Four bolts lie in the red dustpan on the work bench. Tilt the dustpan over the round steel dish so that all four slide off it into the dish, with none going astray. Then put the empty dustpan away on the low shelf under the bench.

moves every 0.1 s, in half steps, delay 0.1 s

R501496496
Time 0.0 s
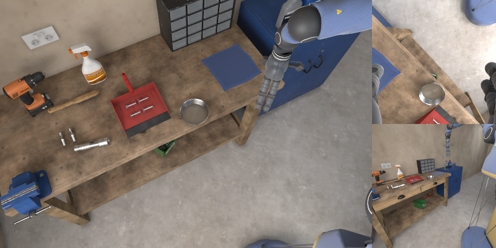C563 R572718403500600500469500405152t500408677i515590678m485590678e675596387

R500494506501498504500
R496492524502498511500
R493490540504496520500
R490488552504494525500
R485488561505492529500
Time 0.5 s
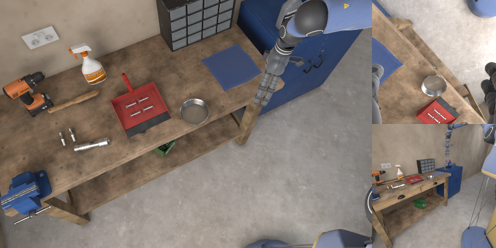C563 R570716411487599501472497404152t500408677i515590678m485590678e685602387

R479488567505490534500
R476490570506490536500
R473492571506490538500
R470496568506488538500
R467498565506488538500
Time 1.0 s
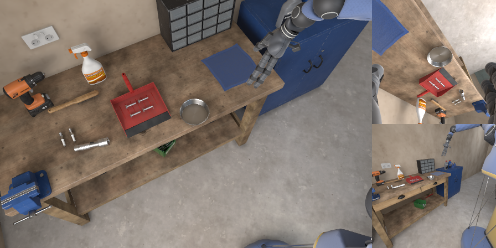C563 R561714431456590501484493401152t500408677i515590678m485590678e701618387

R463502563504488537500
R461504563504486537500
R457506561501486539500
R454510558501486539500
R451514557501486539500
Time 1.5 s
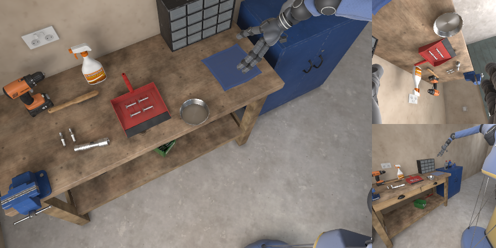C563 R549716448428569494500492400152t500408677i515590678m485590678e705636393

R447516554500486536500
R442518552500484536500
R434520549499484538500
R428524549498484537500
R422528547498482535500
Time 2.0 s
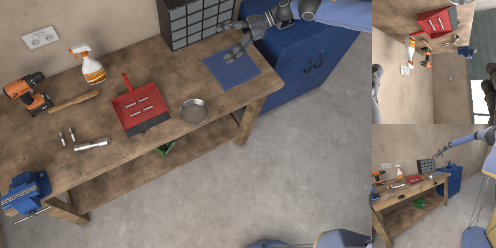C563 R532721463411542480519493402152t500408677i515590678m485590678e693657404

R415532543497482533500
R413530537496484530500
R410530532497484527500
R409528525498486523500
R405524522498486518500
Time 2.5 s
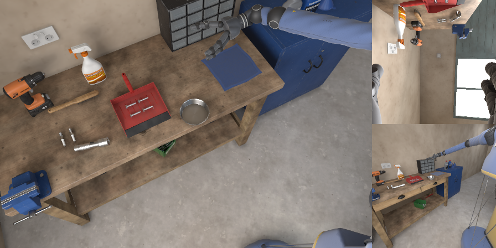C563 R508730474409518464537497407152t500408677i515590678m485590678e665680417

R400522520497488514500
R395520516497490508500
R397512511501492498500
R403502506503494492500
R419492501506496489500
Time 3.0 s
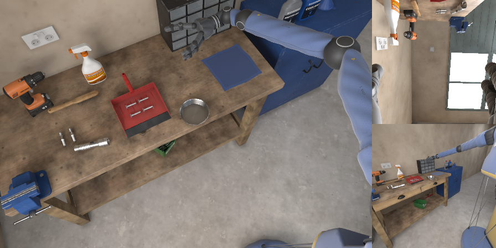C563 R480735479413514453547498412152t500408677i515590678m485590678e630693420

R434488496507498486500e394484499
R448484499508500484500e405476494
R446486496508500484500e403470492
R444484495511502481500e398462488
R439480492514502477500e390454483
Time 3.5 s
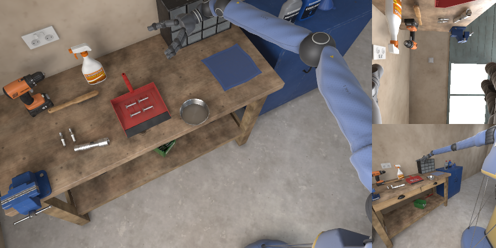C563 R463733479416529454548497412152t500408677i515590678m485590678e608685419

R438478489515502476500e381450476
R437474487518502472500e371442468
R434470483519502469500e366432460
R433468481522504467500e367432451
R437472480524504468500e365442443
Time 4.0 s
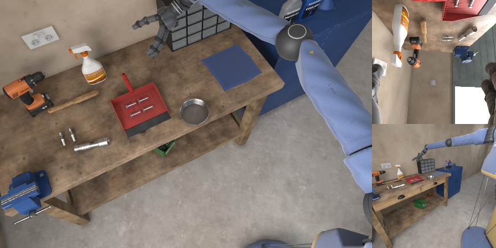C563 R445728477426556462546500411152t500408677i515590678m485590678e581668412

R446480479523502472500
R452486479519502475500
R460498480515502482500
R465508479510500489500
R482510485506500496500
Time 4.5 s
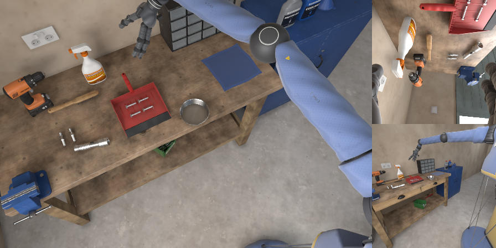C563 R432727473438574472546505411152t500408677i515590678m485590678e558659400

hold
hold
hold
R503498491
R501504490
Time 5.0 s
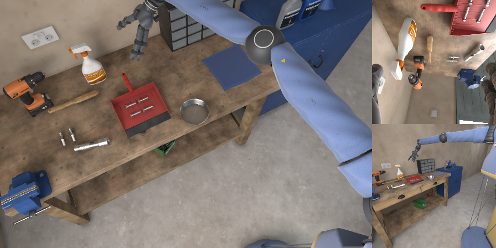C563 R431728473438574473546505411152t500408677i515590678m485590678e557659400

R503512491e475534487
R505522493e475546487
R506532496e479554488
R506540494e480558491
R505540493e480558491
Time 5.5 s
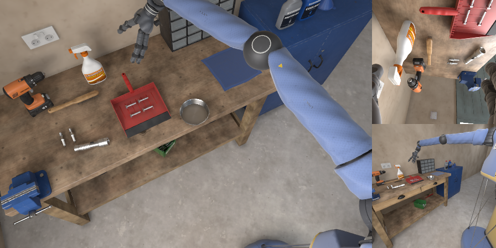C563 R431736473439574473545505411152t500408677i515590678m485590678e557667400

R505534493e481554489
R505530491e479552488
R505528491e479552488
R505530493e479554488
R505534493e477556488
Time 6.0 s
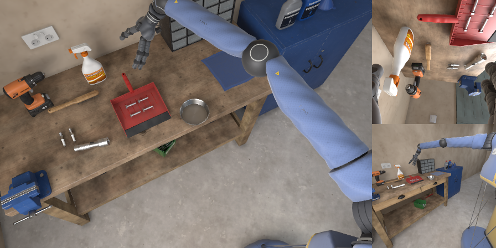C563 R431745473438574473545505411152t500408677i515590678m485590678e557676400

R505532493e477554488
R505526493e479550488
R506528494e479552488
R506532494e479554488
R505530493e479552488
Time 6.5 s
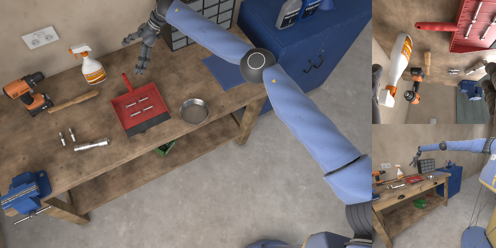C563 R431755473438574473545505411152t500408677i515590678m485590678e557685400

R505530493e481552489
R505532493e481554489
R505532493e481554489
R505532493e479554488
R505530493e479552488
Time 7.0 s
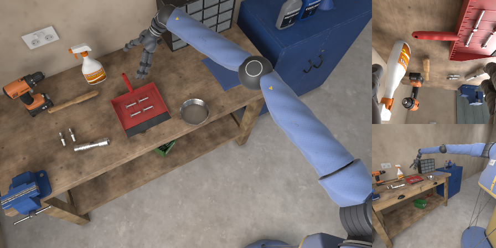C563 R431764473438574473545505411152t500408677i515590678m485590678e557695400

R505528493e479550488
R505526493e481548489
R505528493e481550489
R504528495e481552489
R504534495e481556489
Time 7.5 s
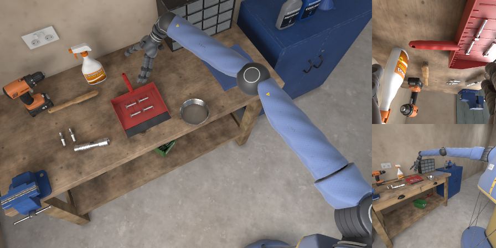C563 R431773473438574473545505411152t500408677i515590678m485590678e557704399

R505536493e481556489
R505530493e481552489
R505524493e481548489
R505522493e481548489
R505514493e481542489
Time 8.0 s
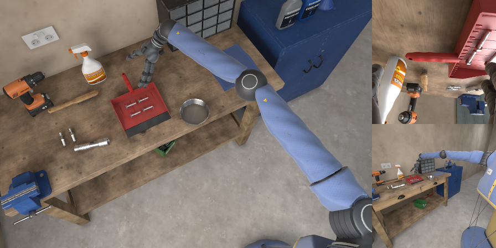C563 R431782473438574473545505411152t500408677i515590678m485590678e557713399

R504504495e481530489
hold
hold
hold
hold
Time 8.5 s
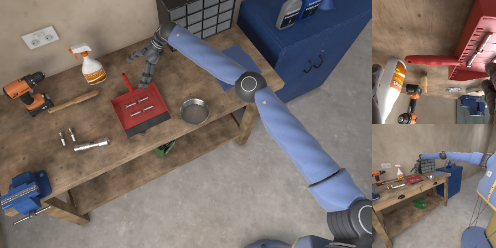C563 R431783473438574473545505411152t500408677i515590678m485590678e557714399

R491516490t500504500i500496500m500496500
R477532486t500509500i500492500m500492500
R470542483t500508503i500494502m500494502
R468540482t500501500i500499500m500499500
R472538482t500501499i500497499m500497499
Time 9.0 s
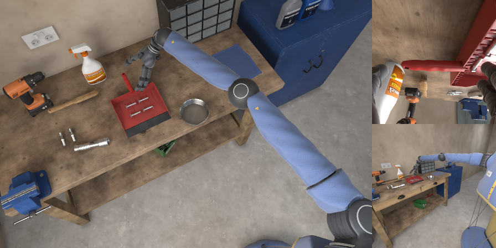C563 R424792471439574473546505411146t500416678i515584679m485584679e548722394

R474532483i500498499m500498499e463552479
R481526483t500502499i500497499m500497499e481540489
R486520485t500508502i500494501m500494501e481538487
R495508490502502501500t500520504i500484503m500484503e479532486
Rt500503501i500497501m500497501e485524488
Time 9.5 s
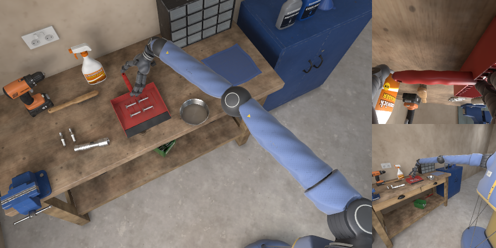C563 R418799468439575473545505411128t500425679i515575679m485575679e544728391

R506494494t500494498i500505499m500505499
Rt500496498i500502499m500501499
Rt500514501i500488501m500488501
R505496491500500500500t500531502i500474502m500475502
Rt500504499i500504499m500504499
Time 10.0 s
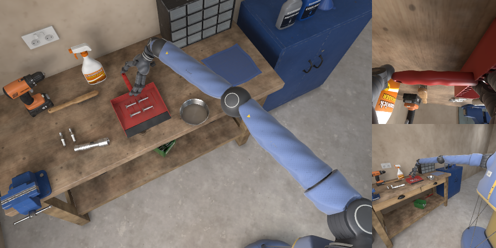C563 R418799468439575473545505411121t500428678i515571680m485572679e544728392

Rt500508500i500496500m500495500
Rt500522500i500485501m500484501
Rt500533500i500472502m500471502
hold
Rt500534498i500471501m500470501
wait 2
R506488494
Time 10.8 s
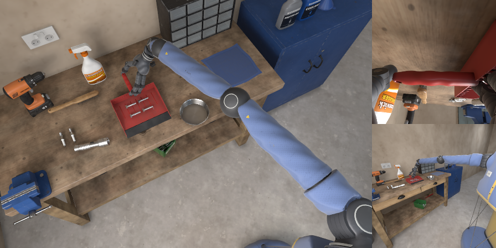C563 R418799468439575473545505411119t500430677i515572679m485572679e543728391

R506480494
R507470492
R508460490
R510456491
R508462490
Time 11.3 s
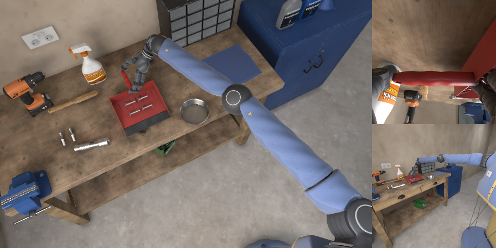C563 R418792469438575474545507411119t500430677i515571679m485572679e545723392

R508476490494500498500
hold
hold
hold
hold
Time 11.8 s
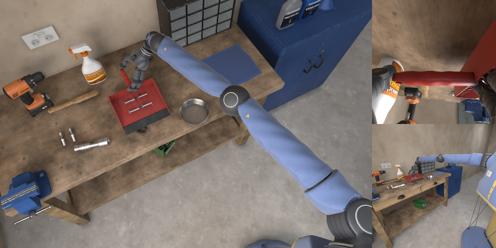C563 R418790469439575473546506411119t500430677i515571679m485572679e543723391

hold
R520478490494502498500
R532464494494504498500
R547458504494508498500
R561464508494510498500
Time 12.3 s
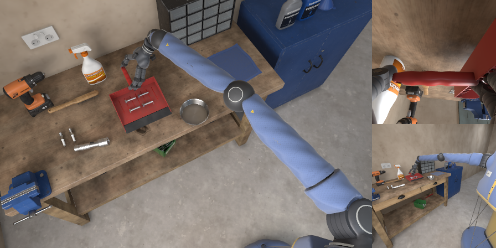C563 R422785470439575475543505410119t500430677i515571679m485572679e550716395

R574474513494510498500
R581482516494512498500
R592486521496514499500
R598488523496514499500
R599488526494512498500
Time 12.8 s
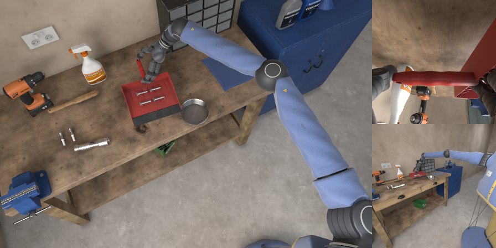C563 R444780477435574483531505405119t500430677i515571679m485572679e584710412

R597490525495512496500
R597488525497514497500
R598490528498514499500
R600490529496514499500e588512516
R598490528496514499500e585510511
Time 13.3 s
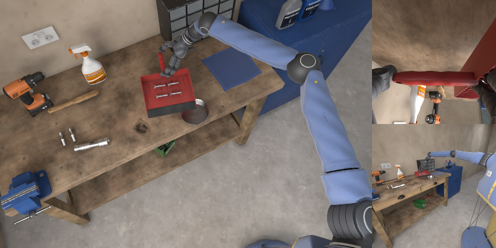C563 R471778486434575493518506402119t500430677i515571679m485572679e615712419

R596488527498514499500e582514507
R596490527498514499500e575518505
R596486527499514497500
R593486524501512498500
R585484519503512499500
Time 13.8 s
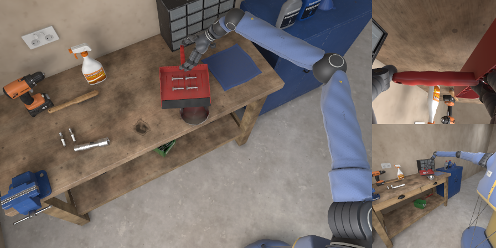C563 R496776494433575504504509401119t500430677i515571679m485572679e640717420

R577484516504512499500
R562478509507510498500
R550478503509508499500t500535499i500473501m500472501
R529476495511504500500
R516480491509502499500
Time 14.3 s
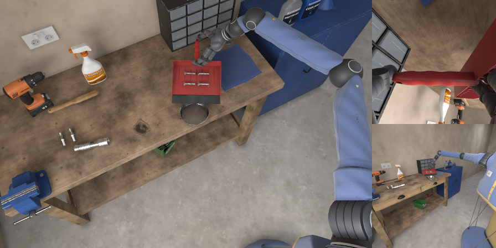C563 R512772498435574518496520402119t500430677i515572679m485572679e656724418

R505484491504500499500
hold
hold
hold
R501492496
hold
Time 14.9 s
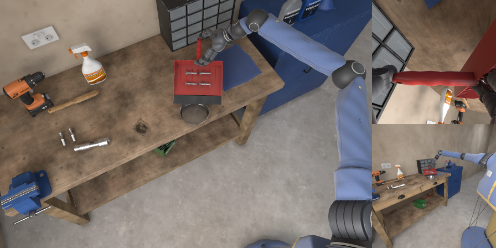C563 R512771497435573521496524403119t500430677i515572679m485572679e658725418

R502490494
R503490492
R502490494
R501490496495500502500
R501492496
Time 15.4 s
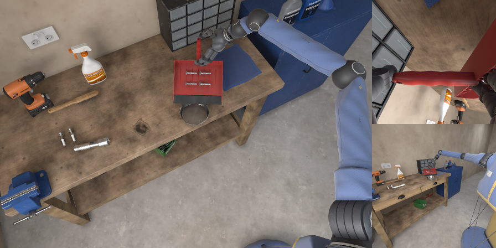C563 R512770497435573520496524403119t500430677i515572679m485572679e658725418

hold
hold
R498492495500500500500
R490488492504500499500
R489484490509500499500
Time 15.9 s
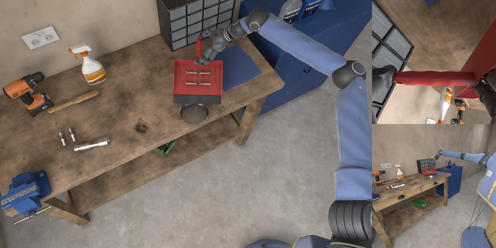C563 R512770497435573521496525403119t500430677i515572679m485572679e658725418

R491482488509500499500
R496480486507500498500
R498478487504500499500
R500478487504500501500
R502480488504500501500
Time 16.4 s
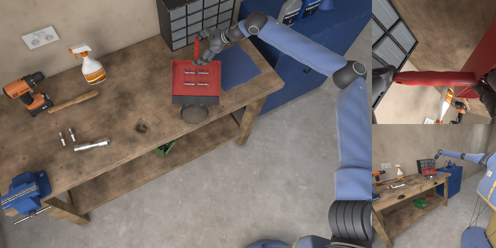C563 R510766494436571528496534406119t500430677i515572679m485572679e659725418

R502480488504500499500
R500480487504500499500
R500480487504500501500
R503480486502500501500
R503480486503500499500
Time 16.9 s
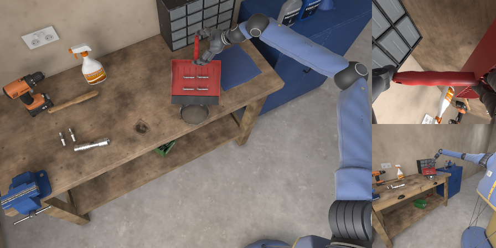C563 R509762492436569534496541409119t500430677i515572679m485572679e661726417

R501480485504500499500
R501480485504500501500
R502480488504500501500
R500482487504500499500
R499482485504500499500
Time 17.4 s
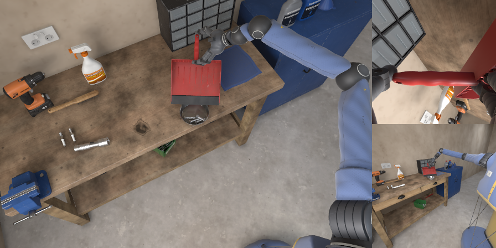C563 R509758489436567538496546411119t500430677i515572679m485572679e662727417

R500478483506500500500
R500476481509500499500
R501480484506500500500
R501486490502500501500
hold
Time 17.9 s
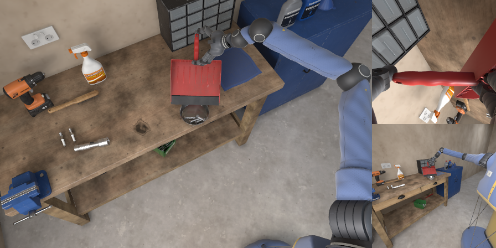C563 R509754486436564543496553415119t500430677i515572679m485572679e664727417

hold
hold
hold
R503496497500500500500
hold
hold
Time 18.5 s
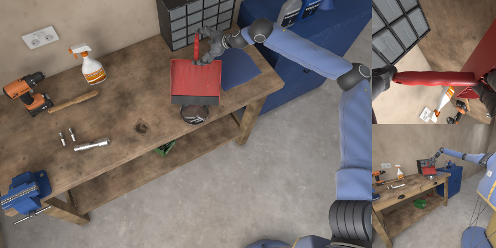C563 R509754486436564543496553415119t500430677i515572679m485572679e664727417

R502496494496500501500
R507500479487500502500
R512504460478498501500
R517510440474498502500
R521514422472498501500
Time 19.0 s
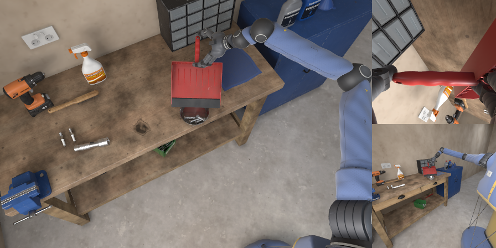C563 R511756480436567536497544410119t500430677i515572679m485572679e666728417

R524518407470498500500
R527520393470498500500
R529524385472498501500
R531524386477498500500
R531526392479498499500
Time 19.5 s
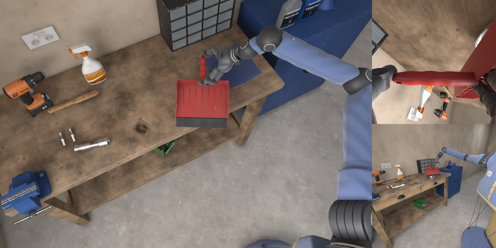C563 R518763454434573519496522403119t500430677i515572679m485572679e675734414

R527524399479500499500e525536488
R523520417484500499500e518538491
R521518429486500497500e515530493
R513510458e508512496
Rt500536500i500474501e503502499
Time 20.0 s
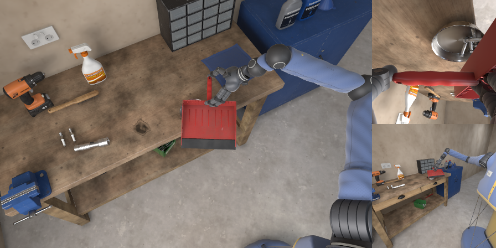C563 R524769432435576511495511401119t500430677i515572679m485572679e680741412

R501496496
hold
R503496492496498501500
R509504474494500500500
R516512453492502499500
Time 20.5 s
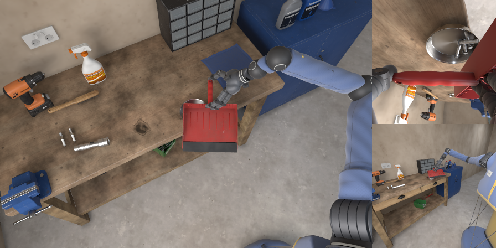C563 R524770431436576509497509400119t500430677i515572679m485572679e680741412

R523520434490504499500
R527528423489504496500
R532542414487506495500
R538558409486510493500e529528485
R542574417487514489500e524524487
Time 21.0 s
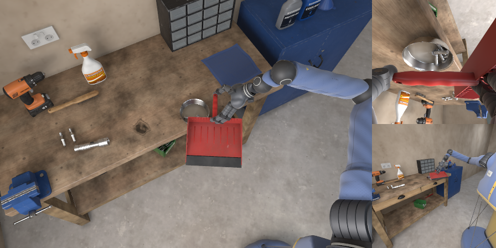C563 R531779411438578507491501400119t500430677i515572679m485572679e686746408

R542586428488518487500e521520488
R542600447488522487500e519516488
R536606468491526488500e514510490
R532614488495526490500e512508491
R529616502499526491500e513502494
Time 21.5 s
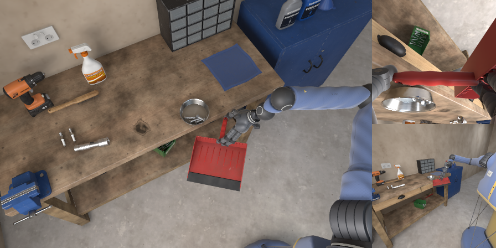C563 R542807398449585513470496405119t500430677i515572679m485572679e690749407

R523616512502526494500e508500496
R518614521503526497500e504500499
R517614529504526499500e500498500
R515612535506524500500e492494504
R515610541506524502500e480488508
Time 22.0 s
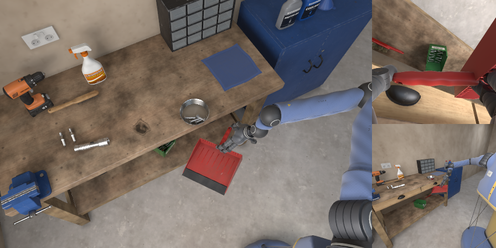C563 R547840404458586528447501415119t500430677i515572679m485572679e686746409

R513606549506526502500e468484514
R516612558506530502500e446472521
R512602562506528502500e429460528
R514596556504526501500
R511582553501524503500
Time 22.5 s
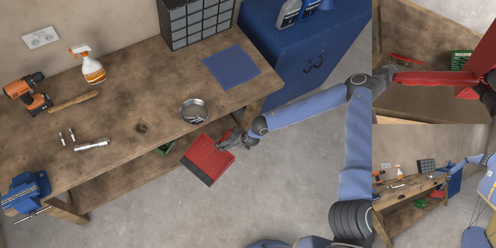C563 R551870418468585543427506432119t500430677i515572679m485572679e667737416

R512580551501522504500
R514588556501524504500
R514594556503524503500
R513596553503522503500
R511590546502520505500
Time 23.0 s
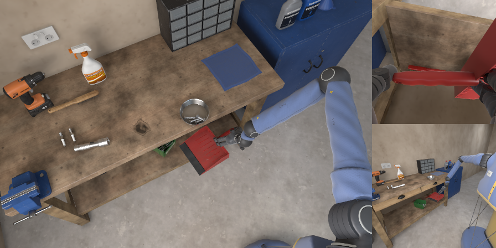C563 R555896434477583551413507451119t500430677i515572679m485572679e639737421

R512580538502516505500
R509564529501512504500
R507552522501508504500e461542495
R505536515501506503500e479540495
R502514505e492522497
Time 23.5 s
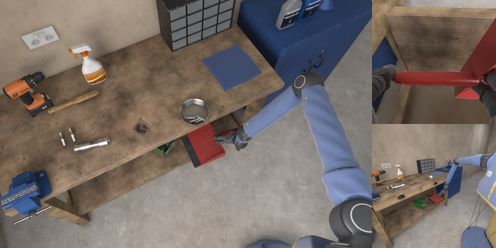C563 R558917443483581556407506463119t500430677i515572679m485572679e624747420

Re503510499
hold
hold
R497512520498504506500e503522497
R496528543496508505500e502540494
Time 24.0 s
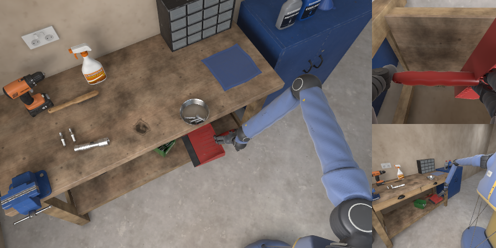C563 R558918444483581556407506463119t500430677i515572679m485572679e625749420

R497540556497508503500e492546493
R494542559499510504500e475546491
R490554566502512505500
R482570576510514508500
R479578578514512507500
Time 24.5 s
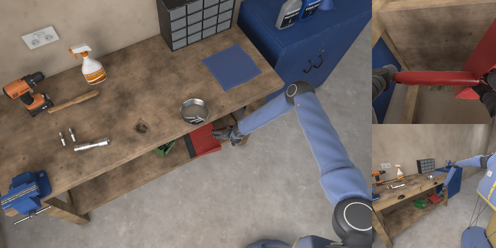C563 R555933461487580558404504473119t500430677i515572679m485572679e615764417

R478572571513506506500e423590465
R478560558508502507500e444584466
R480548544e479582469
R489542530e499576472
R493536521e492568474
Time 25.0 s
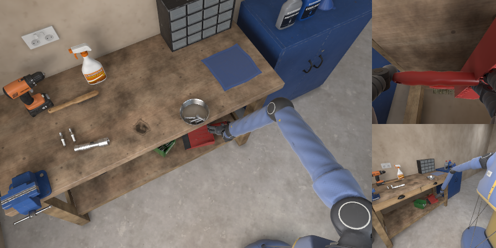C563 R550952478488576564402503478119t500430677i515572679m485572679e605784409

R494530513e483552475
R495524507e483544477
R497520501e484540480
R500514500e489534483
R500506500e494526487
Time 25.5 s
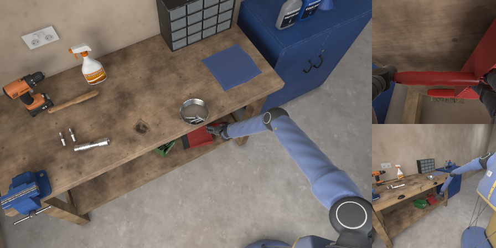C563 R549961481488575565402503478119t500430677i515572679m485572679e601793404

Re497520490
R500494500
hold
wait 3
R500494500
hold
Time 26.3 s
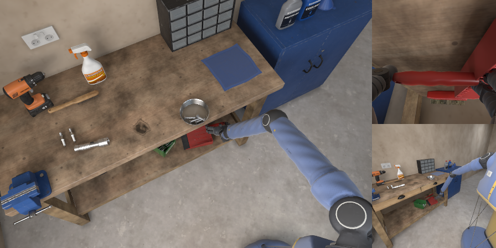C563 R549962481487575565402503478119t500430677i515572679m485572679e601794403

R500494500
hold
hold
R501498498
R501502498502500501500t500527500i500481501m500479501
Rt500509501i500494501m500493501
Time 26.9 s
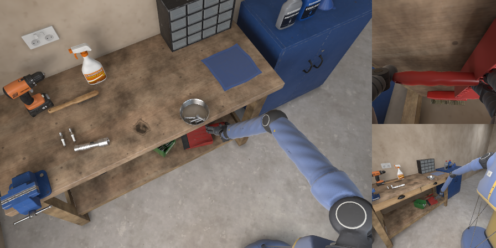C563 R549963482488575565403503478119t500430677i515572679m485573679e600795403

Rt500499500i500501500m500501500
Rt500498500i500502500m500502500
Rt500497500i500503500m500503500
Rt500496500i500504500m500504500
Rt500487500i500509500m500509500
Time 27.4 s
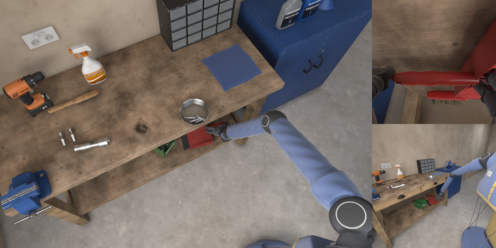C563 R549963482488575565402503478128t500426677i515576679m485577679e600795403

Rt500490500i500506500m500506500
hold
Rm500499500
R501492496t500497500i500503500m500502500
R503478484t500492500i500508500m500508500
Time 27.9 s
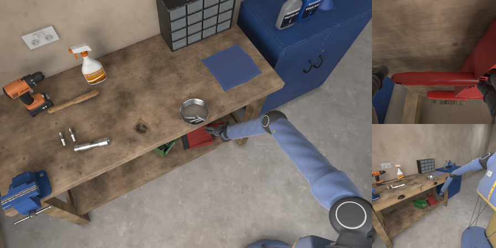C563 R549963481487575565402503478145t500415677i515583679m485583678e601795403

R507462468
R515448452
R518442436497500501500i500501500
R523442423e543444530
R526446414497498501500e540450525
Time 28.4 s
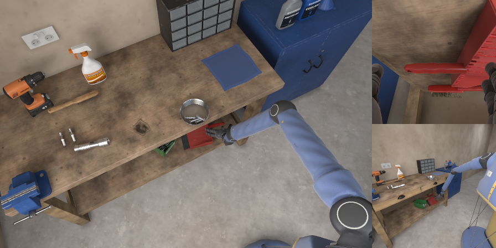C563 R552950467487575564402502478152t500408677i515591679m485591678e611780411

R530450407497498501500e544458520
R532454407497498503500e543466515
R530460413e538474511
R526466424497500501500e529480508
R522474438497500501500
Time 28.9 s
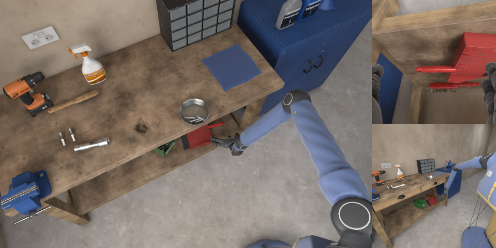C563 R560938444484577562403499477152t500408677i515591679m485591678e623769416

R516480453497500501500
R512488472
hold
hold
hold
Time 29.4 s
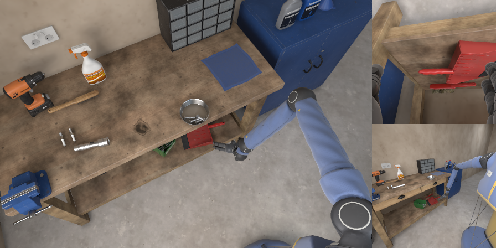C563 R562936437484577561403498477152t500408677i515591679m485591678e626768416

hold
hold
hold
hold
hold
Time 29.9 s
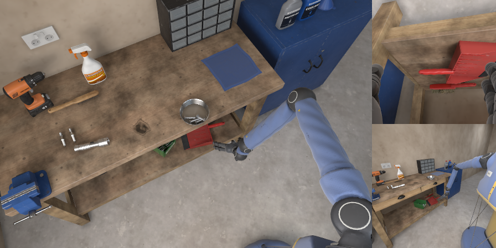C563 R562936437484577561403498477152t500408677i515591679m485591678e626768416

hold
hold
hold
hold
hold
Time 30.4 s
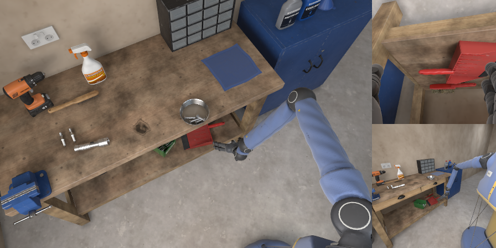C563 R562936437484577561403498477152t500408677i515591679m485591678e626768416

done
